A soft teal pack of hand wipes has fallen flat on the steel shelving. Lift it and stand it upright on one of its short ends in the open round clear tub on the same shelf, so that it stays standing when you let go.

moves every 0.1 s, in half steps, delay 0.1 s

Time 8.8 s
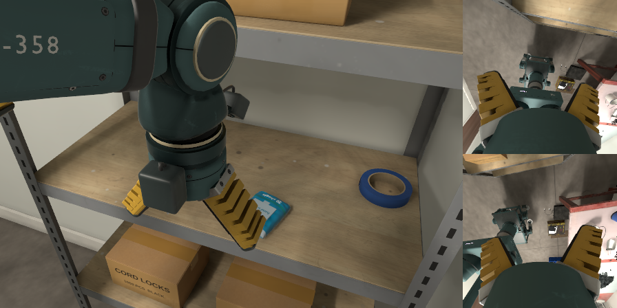C536 R491569317500600500593500464087e436506254 L395570382500600500593500464087e327508334

hold
R501510507
R505528518500502500500
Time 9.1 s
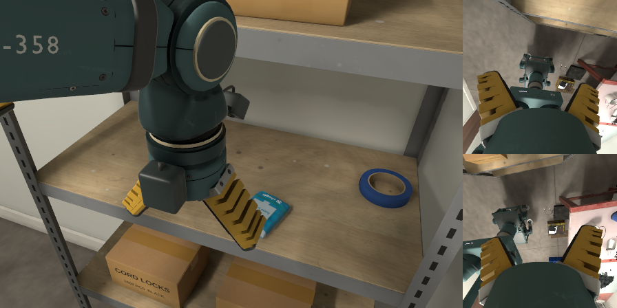C536 R491569317500600500593500464087e436506254 L395570382500600500593500464087e327508334

R509548533500504500500
R515562544500506500500
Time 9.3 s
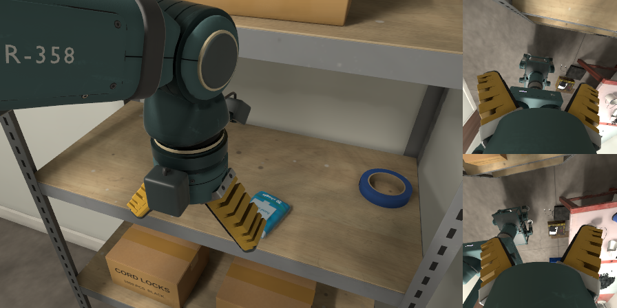C536 R492573320500600500593500463087e437506256 L395570382500600500593500464087e327508334

R517570554499508502500
R519576564497512501500
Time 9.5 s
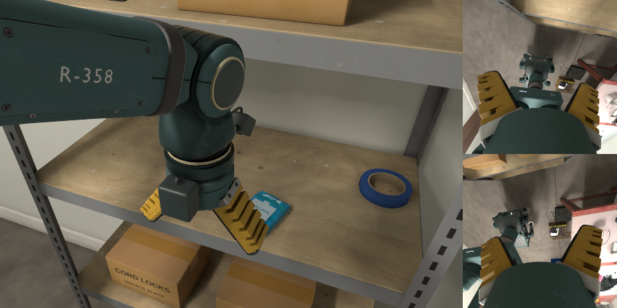C536 R493580325500600500592500461087e441507261 L395570382500600500593500464087e327508334

R521576569498512499500
R523576575500510500500
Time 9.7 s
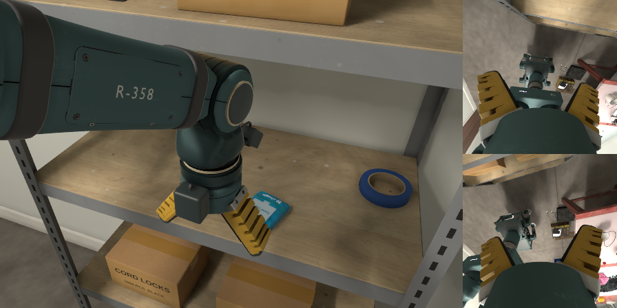C536 R496589332499600498590500457087e446510268 L395570382500600500593500464087e327508334

R524574577500512500500
R525572578500512500500
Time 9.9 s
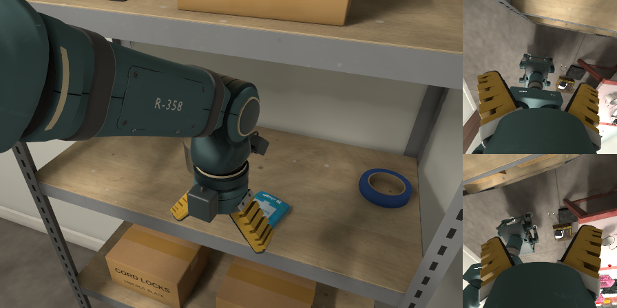C536 R498597341499600498588500453087e451514277 L395570382500600500593500464087e327508334

R527568579500512500500
R526566581500512500500
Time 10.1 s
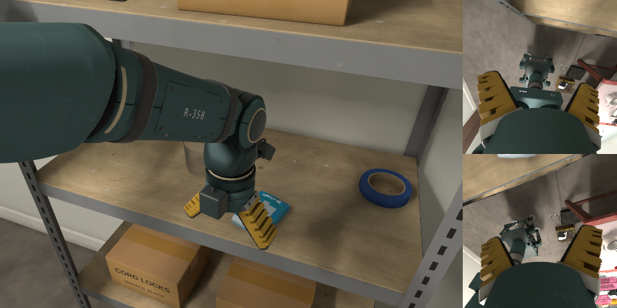C536 R501605349498600498586500449087e456519286 L395570382500600500593500464087e327508334

R528564586500512500500
R528560586500514500500
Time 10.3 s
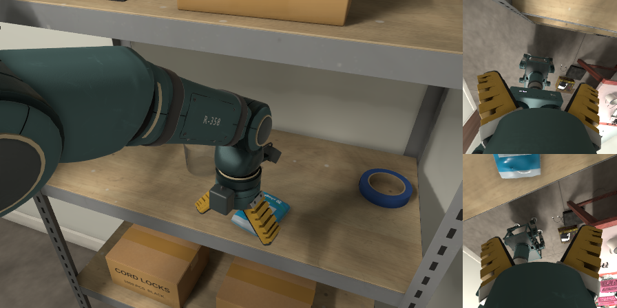C536 R504613358498600497583500445087e460526295 L395570382500600500593500464087e327508334

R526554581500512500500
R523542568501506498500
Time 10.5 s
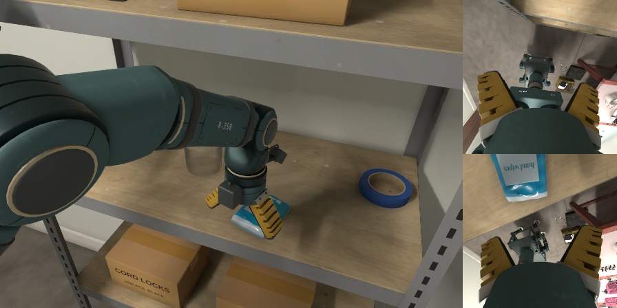C536 R507619368497600497580500441087e463534304 L395570382500600500593500464087e327508334

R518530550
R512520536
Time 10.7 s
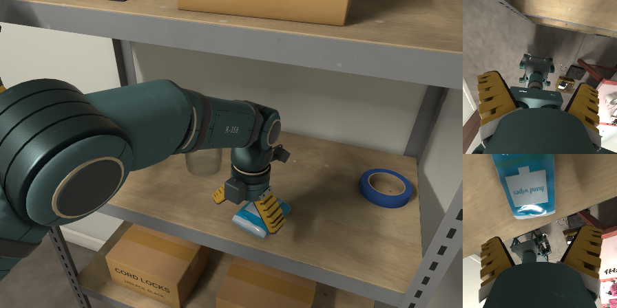C536 R509623375498600497579500439087e465542311 L395570382500600500593500464087e327508334

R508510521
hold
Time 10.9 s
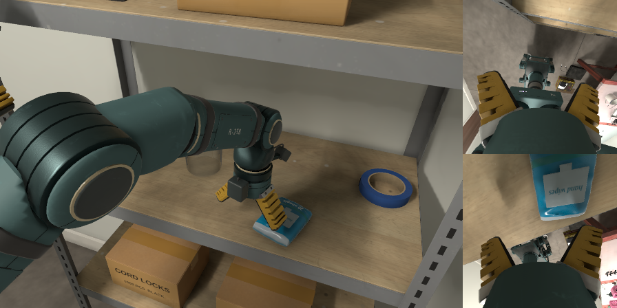C536 R510625378498600497579500439087e465546315 L395570382500600500593500464087e327508334

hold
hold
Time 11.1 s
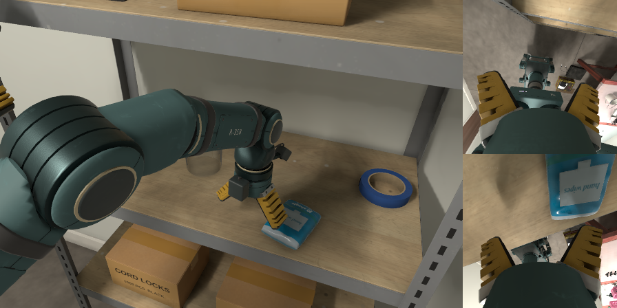C536 R511626379498600497580500439087e465548316 L395570382500600500593500464087e327508334

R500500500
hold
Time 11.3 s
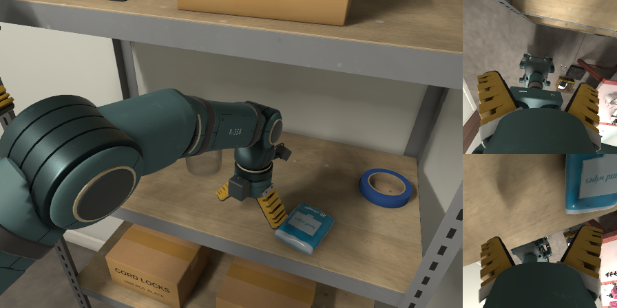C536 R511625379498600497580500439087e465547315 L395570382500600500593500464087e327508334

hold
R517500492
R538500485
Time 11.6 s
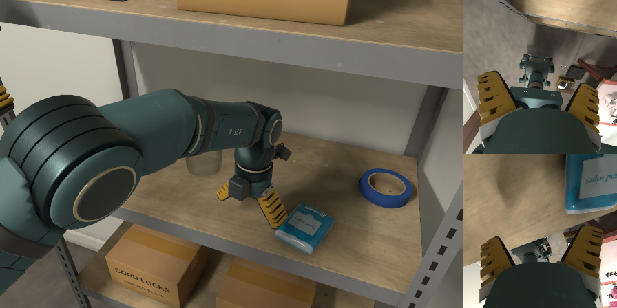C536 R511625378498600497580500439087e465547315 L395570382500600500593500464087e327508334

R557502476
R566502471
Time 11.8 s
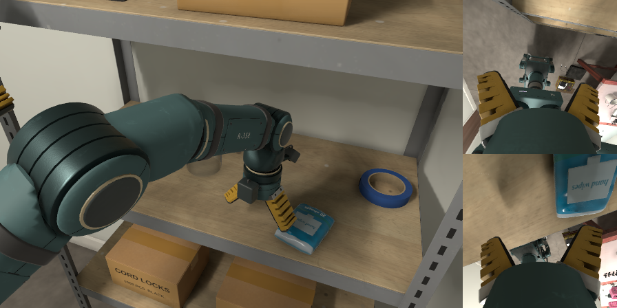C536 R516626376498600497580500439087e467549315 L395570382500600500593500464087e327508334

R566500471
R560500475
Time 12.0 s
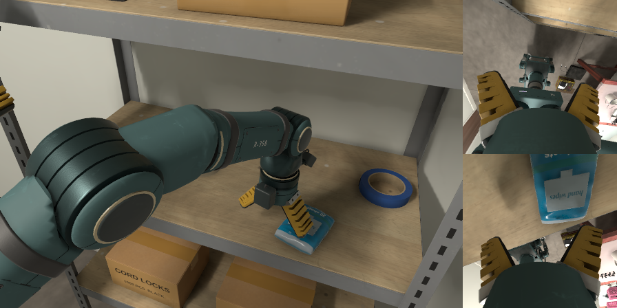C536 R524626373498600497580500439087e470552314 L395570382500600500593500464087e327508334

R544502481
R531502486
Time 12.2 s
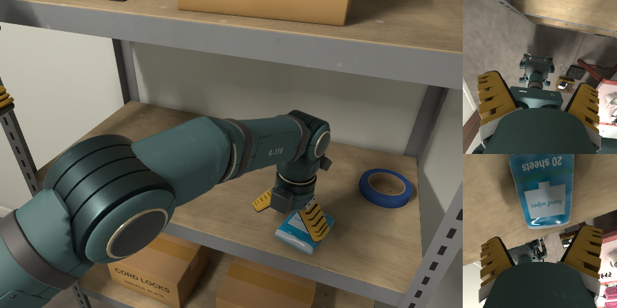C536 R530626370498600497580500439087e472557314 L395570382500600500593500464087e327508334

R516500494
hold
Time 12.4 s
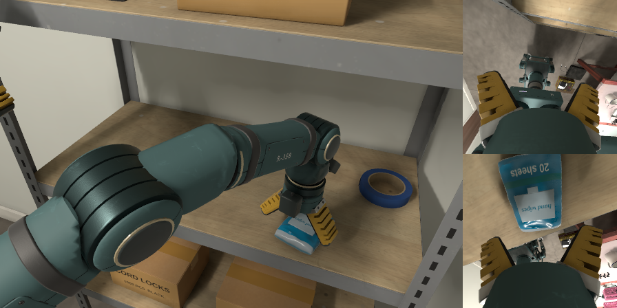C536 R533626369498600497580500439087e474559313 L395570382500600500593500464087e327508334

hold
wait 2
R498512499
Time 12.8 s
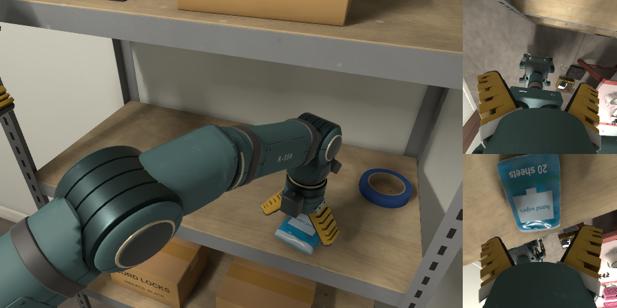C536 R533626369498600497580500439087e474560313 L395570382500600500593500464087e327508334

R496526498
R496534498
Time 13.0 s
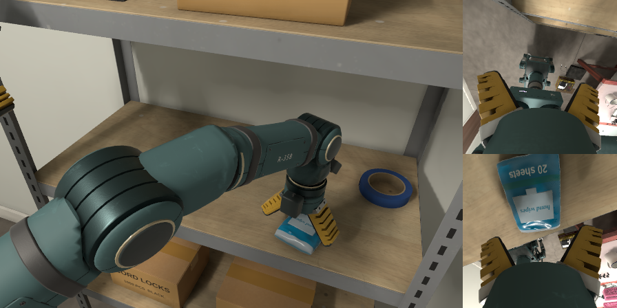C536 R533627369498600497580500439087e474560313 L395570382500600500593500464087e327508334

R497534501
R498532499
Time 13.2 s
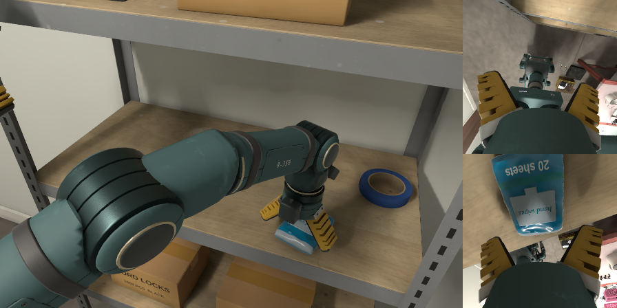C536 R533630369498600497580500439087e474560313 L395570382500600500593500464087e327508334

R500526500
R500518500
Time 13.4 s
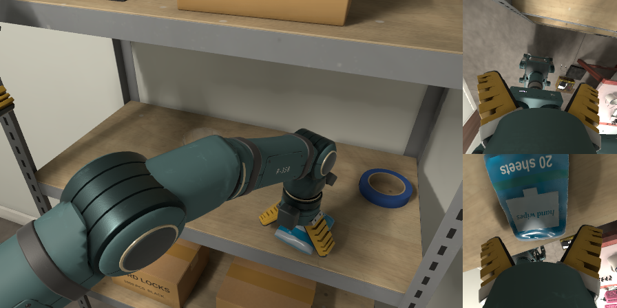C536 R532634369498600497580500439087e475562314 L395570382500600500593500464087e327508334

R500512500
R500506500
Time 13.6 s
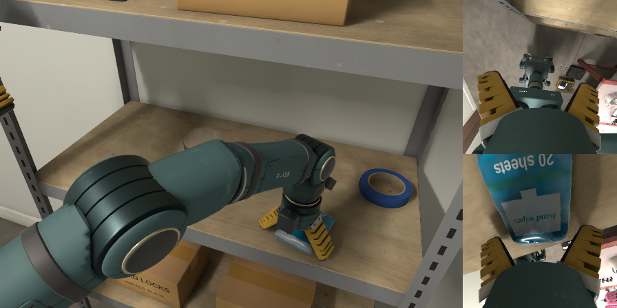C536 R532636369498600497580500439087e475563314 L395570382500600500593500464087e327508334

hold
R499500502499500502474
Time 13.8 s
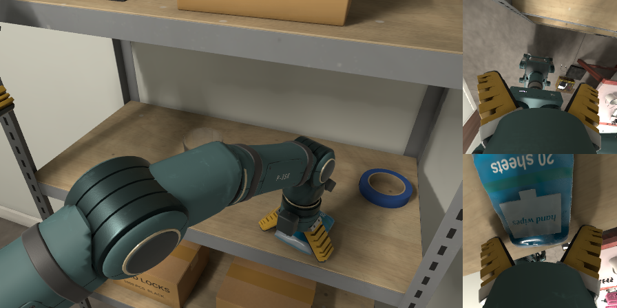C536 R532637369498600497580500439087e475563314 L395570382500600500593500464087e327508334

hold
hold
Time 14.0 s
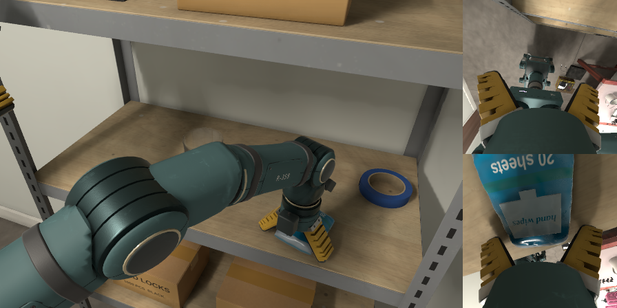C536 R532637369498600497579500439087e475564314 L395570382500600500593500464087e327508334

hold
hold
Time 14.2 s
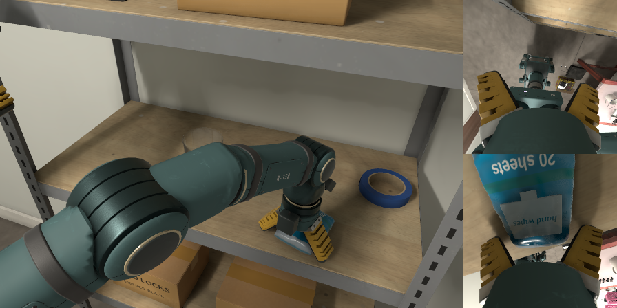C536 R532637369497600497579500439086e475564314 L395570382500600500593500464087e327508334

hold
hold
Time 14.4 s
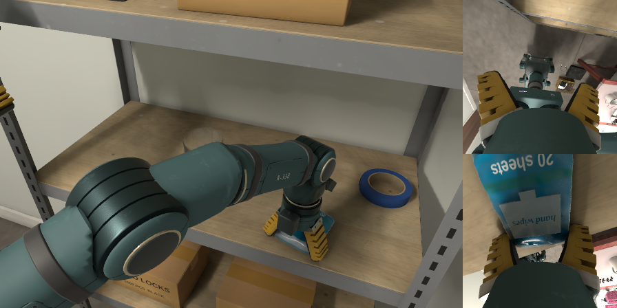C536 R532637369498600497579500439072e475564314 L395570382500600500593500464087e327508334

hold
R500498500499508502500
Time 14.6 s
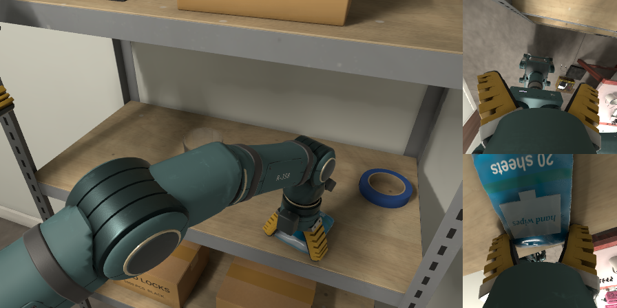C536 R532637369498600497579500439072e475564314 L395570382500600500593500464087e327508334

R498494499496518505500
R498486499491526509500
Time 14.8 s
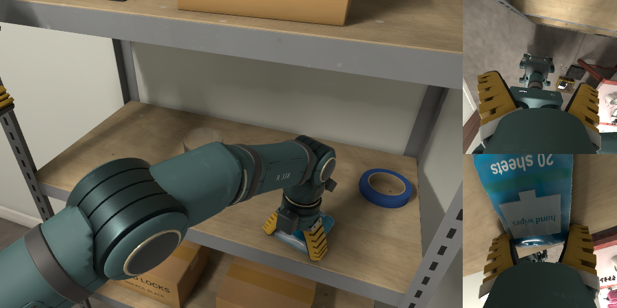C536 R532636369496600496577500436072e475564314 L395570382500600500593500464087e327508334

R495482497488534512500
R482478496486542516500
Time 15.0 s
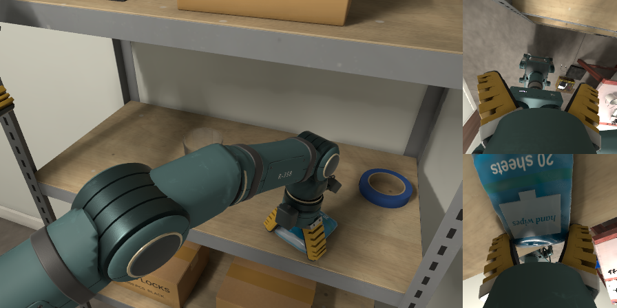C536 R532635369492599493569501428072e475567316 L395570382500600500593500464087e327508334

R468474494487548518500
R452472495488552521500
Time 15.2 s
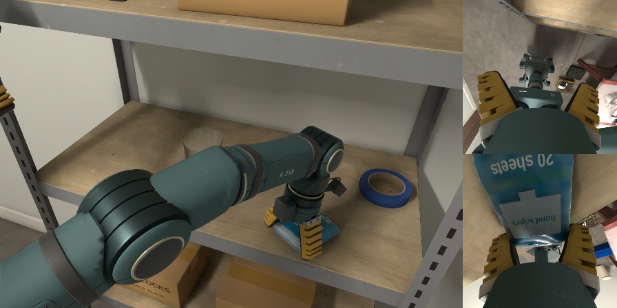C536 R529632368484598490556500417072e475570317 L395570382500600500593500464087e327508334

R440474496489552524500
R429472507492552527500
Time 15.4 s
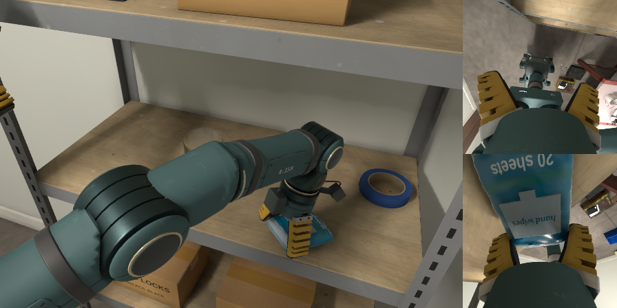C536 R523630368474596490538500407072e475568317 L395570382500600500593500464087e327508334

R425466518493550530500
R429462533495550529500
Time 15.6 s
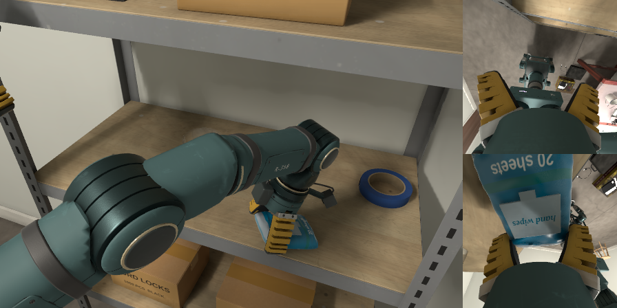C536 R515626369463593493519500402072e474564316 L395570382500600500593500464087e327508334

R434458547499550530500
R434450557503550532500
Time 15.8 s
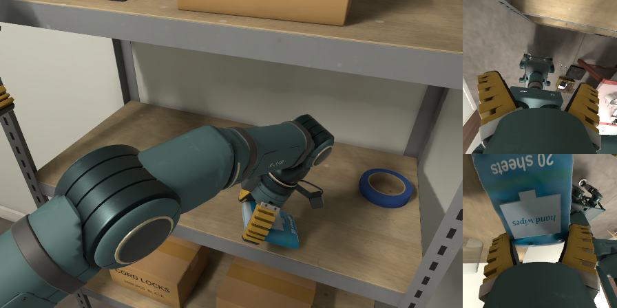C536 R508622373452588500500500400072e473560315 L395570382500600500593500464087e327508334

R435448564505548531500
R437444574510546531500
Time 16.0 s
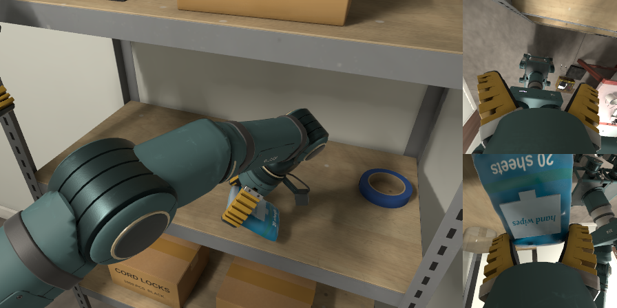C536 R500617380443581511481500402072e473558314 L395570382500600500593500464087e327508334

R442444577512544530500
R449444580512542530500
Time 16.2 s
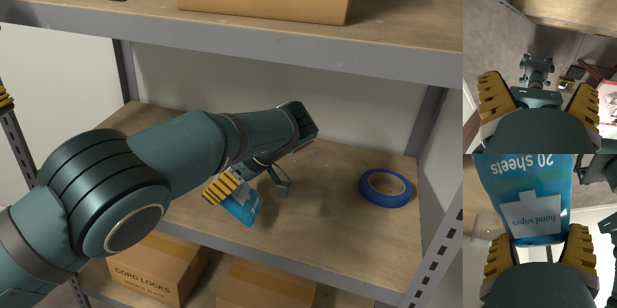C536 R494611388437574524465500406072e471555314 L395570382500600500593500464087e327508334

R451444585517542530500
R457446588520540529500
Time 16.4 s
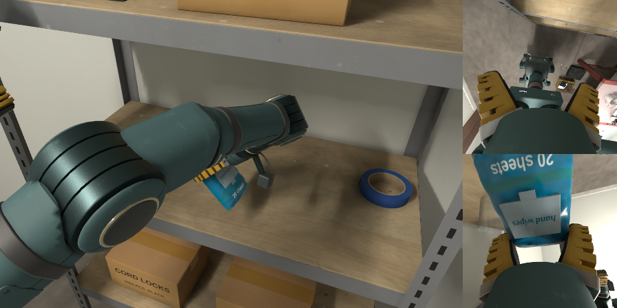C536 R488604397434565537450499413072e470553314 L395570382500600500593500464087e327508334

R462444591524540529500
R474448594528540531500
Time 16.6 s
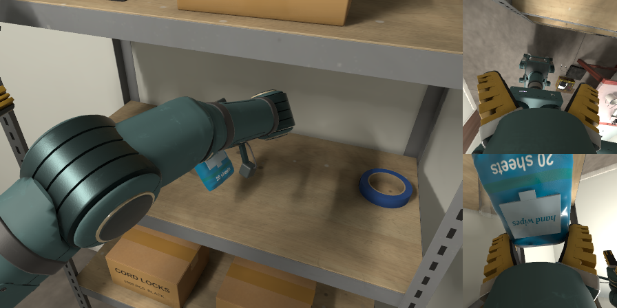C536 R483598407434554552438499422072e469551314 L395570382500600500593500464087e327508334

R489456590530538530500
R508468583537536530500
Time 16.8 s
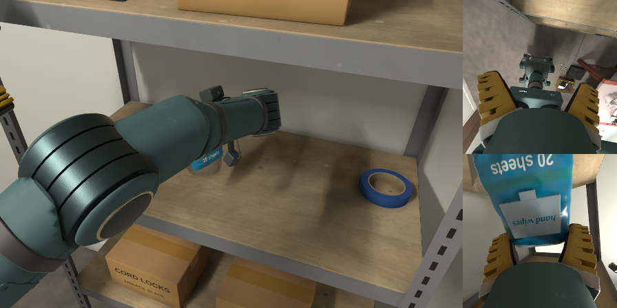C536 R481593417437540566428499431072e469551314 L395570382500600500593500464087e327508334

R521480569538532527500
R519490549536526523500
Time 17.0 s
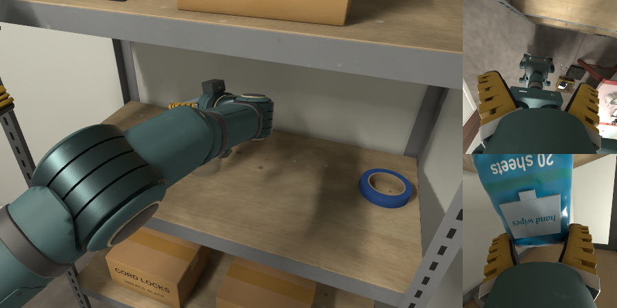C536 R482590425442523578420499440072e470555315 L395570382500600500593500464087e327508334

R511494529531520519500
R505498513525514514500
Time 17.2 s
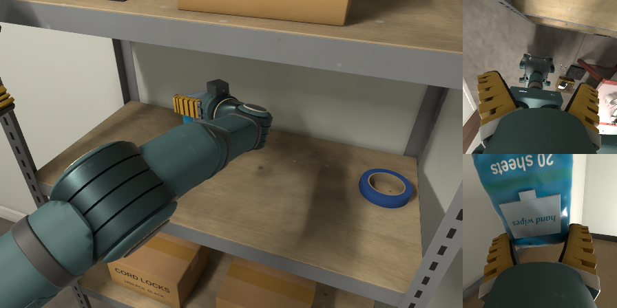C536 R483589430448508585415499447072e472560316 L395570382500600500593500464087e327508334

R502500505516508508500
R501500503509504504500
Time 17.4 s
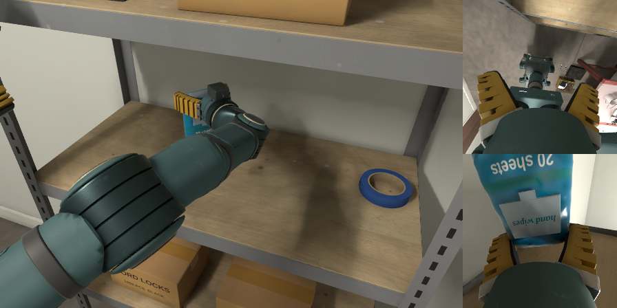C536 R484588431451499587413499451072e474563315 L395570382500600500593500464087e327508334

hold
hold
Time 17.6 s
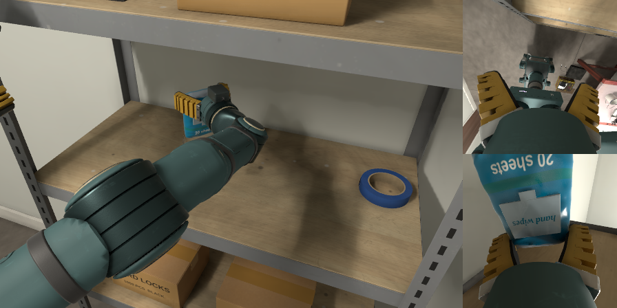C536 R484588431452496588412499452072e475564315 L395570382500600500593500464087e327508334

R500510500
R500524500
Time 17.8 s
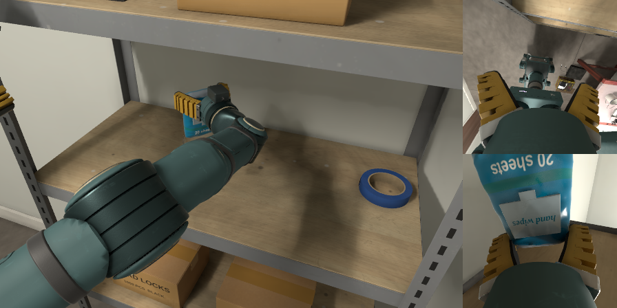C536 R484588431452496588412500452072e475564315 L395570382500600500593500464087e327508334

R500538500
R500548500
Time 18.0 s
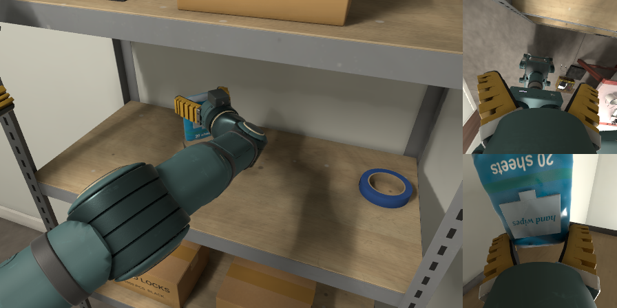C536 R484592431452496588412500452072e475566315 L395570382500600500593500464087e327508334

R500554500
R500554500
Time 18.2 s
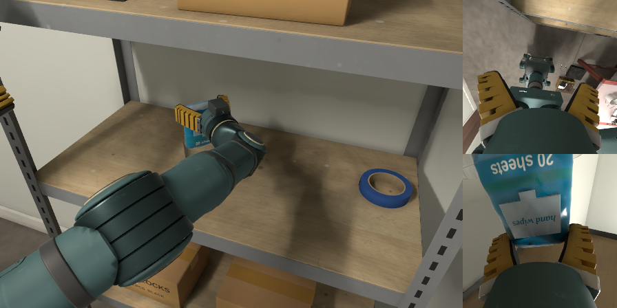C536 R484597431452496588412500452072e476569315 L395570382500600500593500464087e327508334

R500550500
R500542500
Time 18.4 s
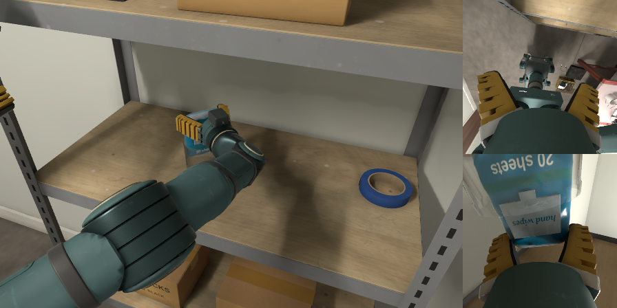C536 R484603431452496588412500452072e476572316 L395570382500600500593500464087e327508334

R500534500
R500528500
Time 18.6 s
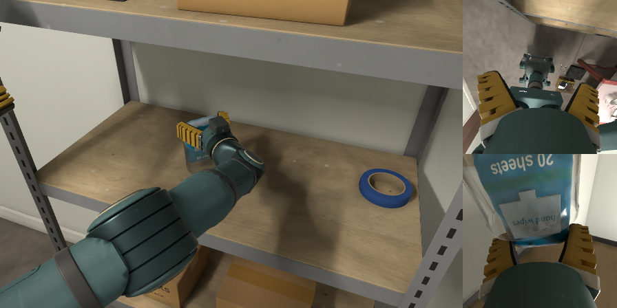C536 R484608431452496588412500452072e477575317 L395570382500600500593500464087e327508334

R500520500
R500514500
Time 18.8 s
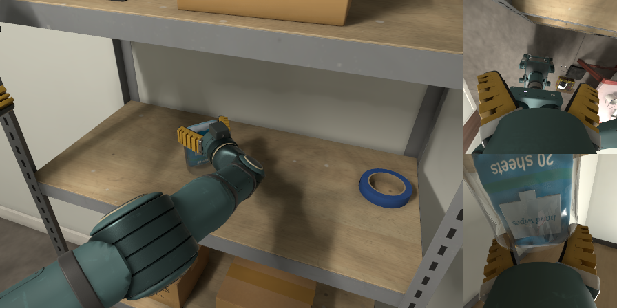C536 R484611431452496588412500452072e477578317 L395570382500600500593500464087e327508334

R500506500
hold
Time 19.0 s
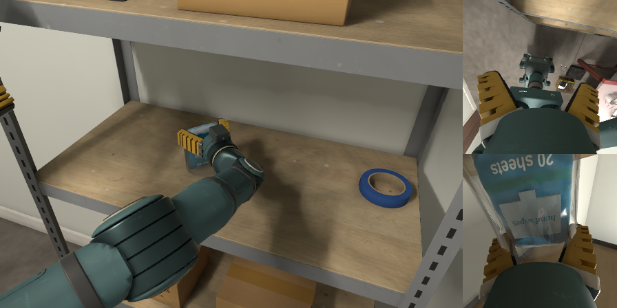C536 R484612431452496588412500452072e477579318 L395570382500600500593500464087e327508334

hold
R500502500
R500504500500500500516
hold
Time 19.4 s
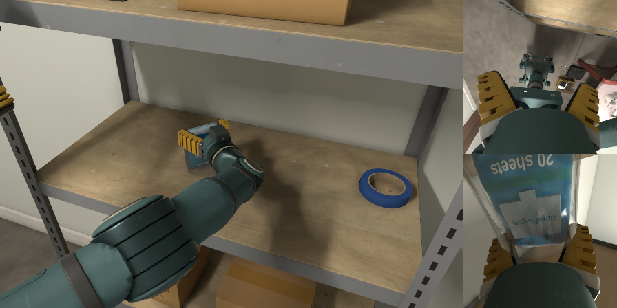C536 R484612431452496588412500452072e477579318 L395570382500600500593500464087e327508334

hold
hold
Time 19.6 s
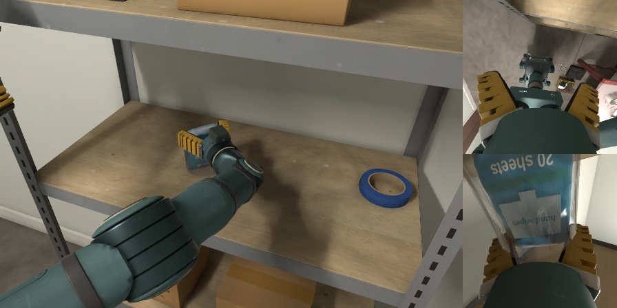C536 R484612431452496588412500452072e477579318 L395570382500600500593500464087e327508334

hold
hold
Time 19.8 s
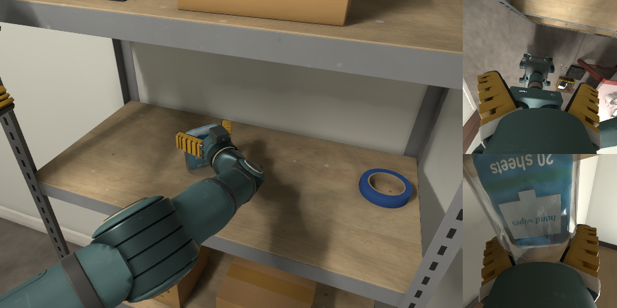C536 R484612431452496588412500452087e477579318 L395570382500600500593500464087e327508334

R501500498
R507496485
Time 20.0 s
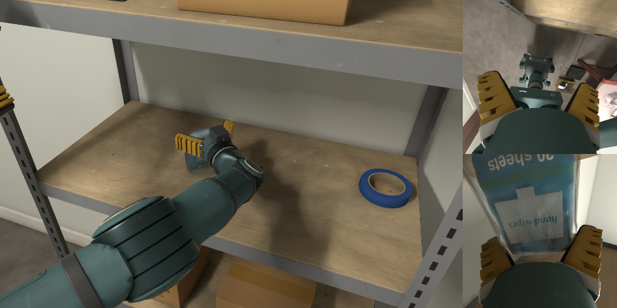C536 R484612431452496588412500452087e477579318 L395570382500600500593500464087e327508334

R516490470
R526482453
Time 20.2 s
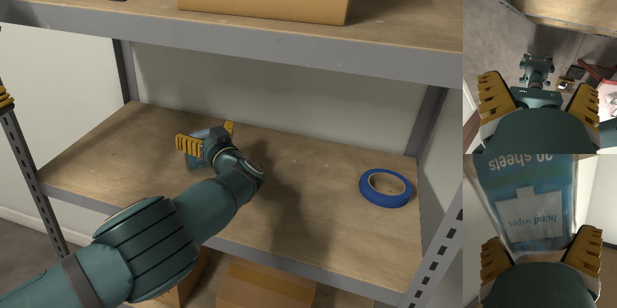C536 R484612430452496588412500452087e477579317 L395570382500600500593500464087e327508334

R531480442
R533478438
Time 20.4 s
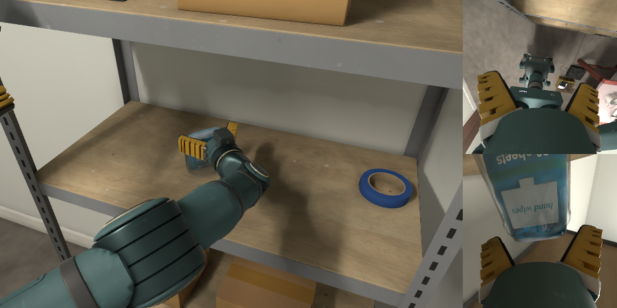C536 R487610425452496588412500452087e480575313 L395570382500600500593500464087e327508334

R533478438
R531482448
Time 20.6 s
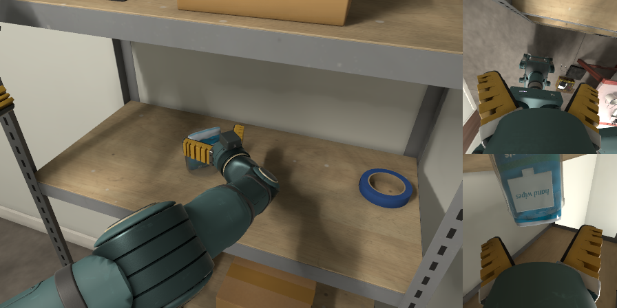C536 R491608418452496588412500452087e482571307 L395570382500600500593500464087e327508334

R522486462
R512494479
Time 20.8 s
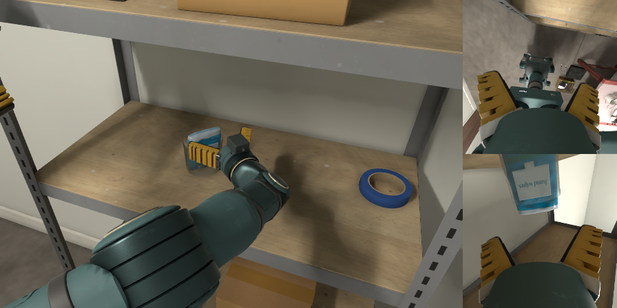C536 R494606412452496588412500452087e484568302 L395570382500600500593500464087e327508334

hold
R500500500
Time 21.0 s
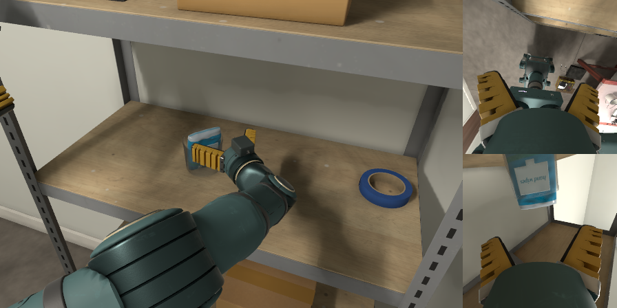C536 R496605409452496588412500452087e484567300 L395570382500600500593500464087e327508334

hold
hold
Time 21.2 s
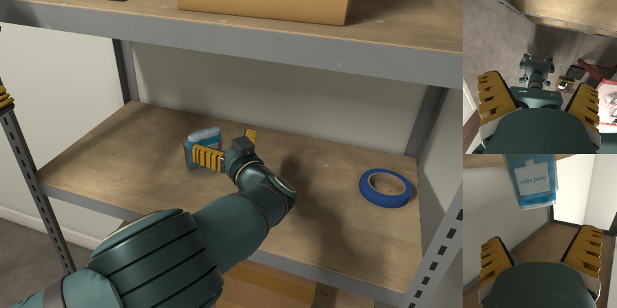C536 R496605409452496588412500452087e484567300 L395570382500600500593500464087e327508334

hold
hold
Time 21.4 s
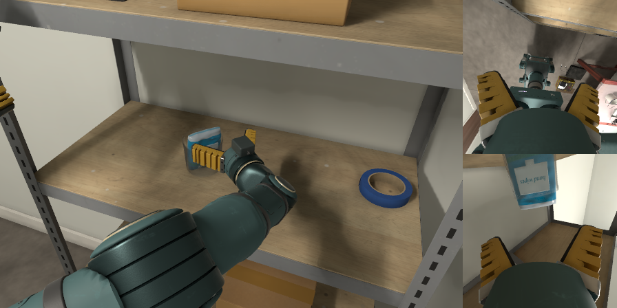C536 R496605409452496588412500452087e484567300 L395570382500600500593500464087e327508334

hold
hold
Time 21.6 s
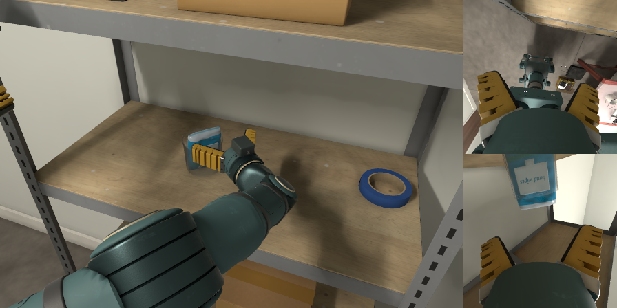C536 R496605409452496588412500452087e484567300 L395570382500600500593500464087e327508334

hold
hold
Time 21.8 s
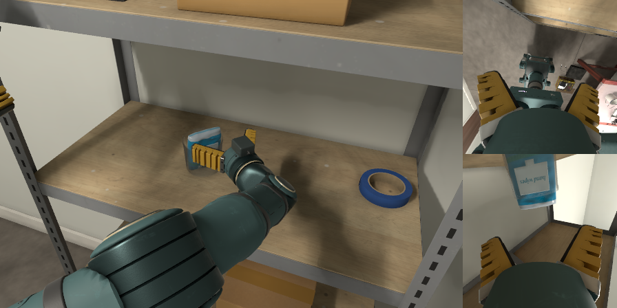C536 R496605409452496588412500452087e484567300 L395570382500600500593500464087e327508334

done
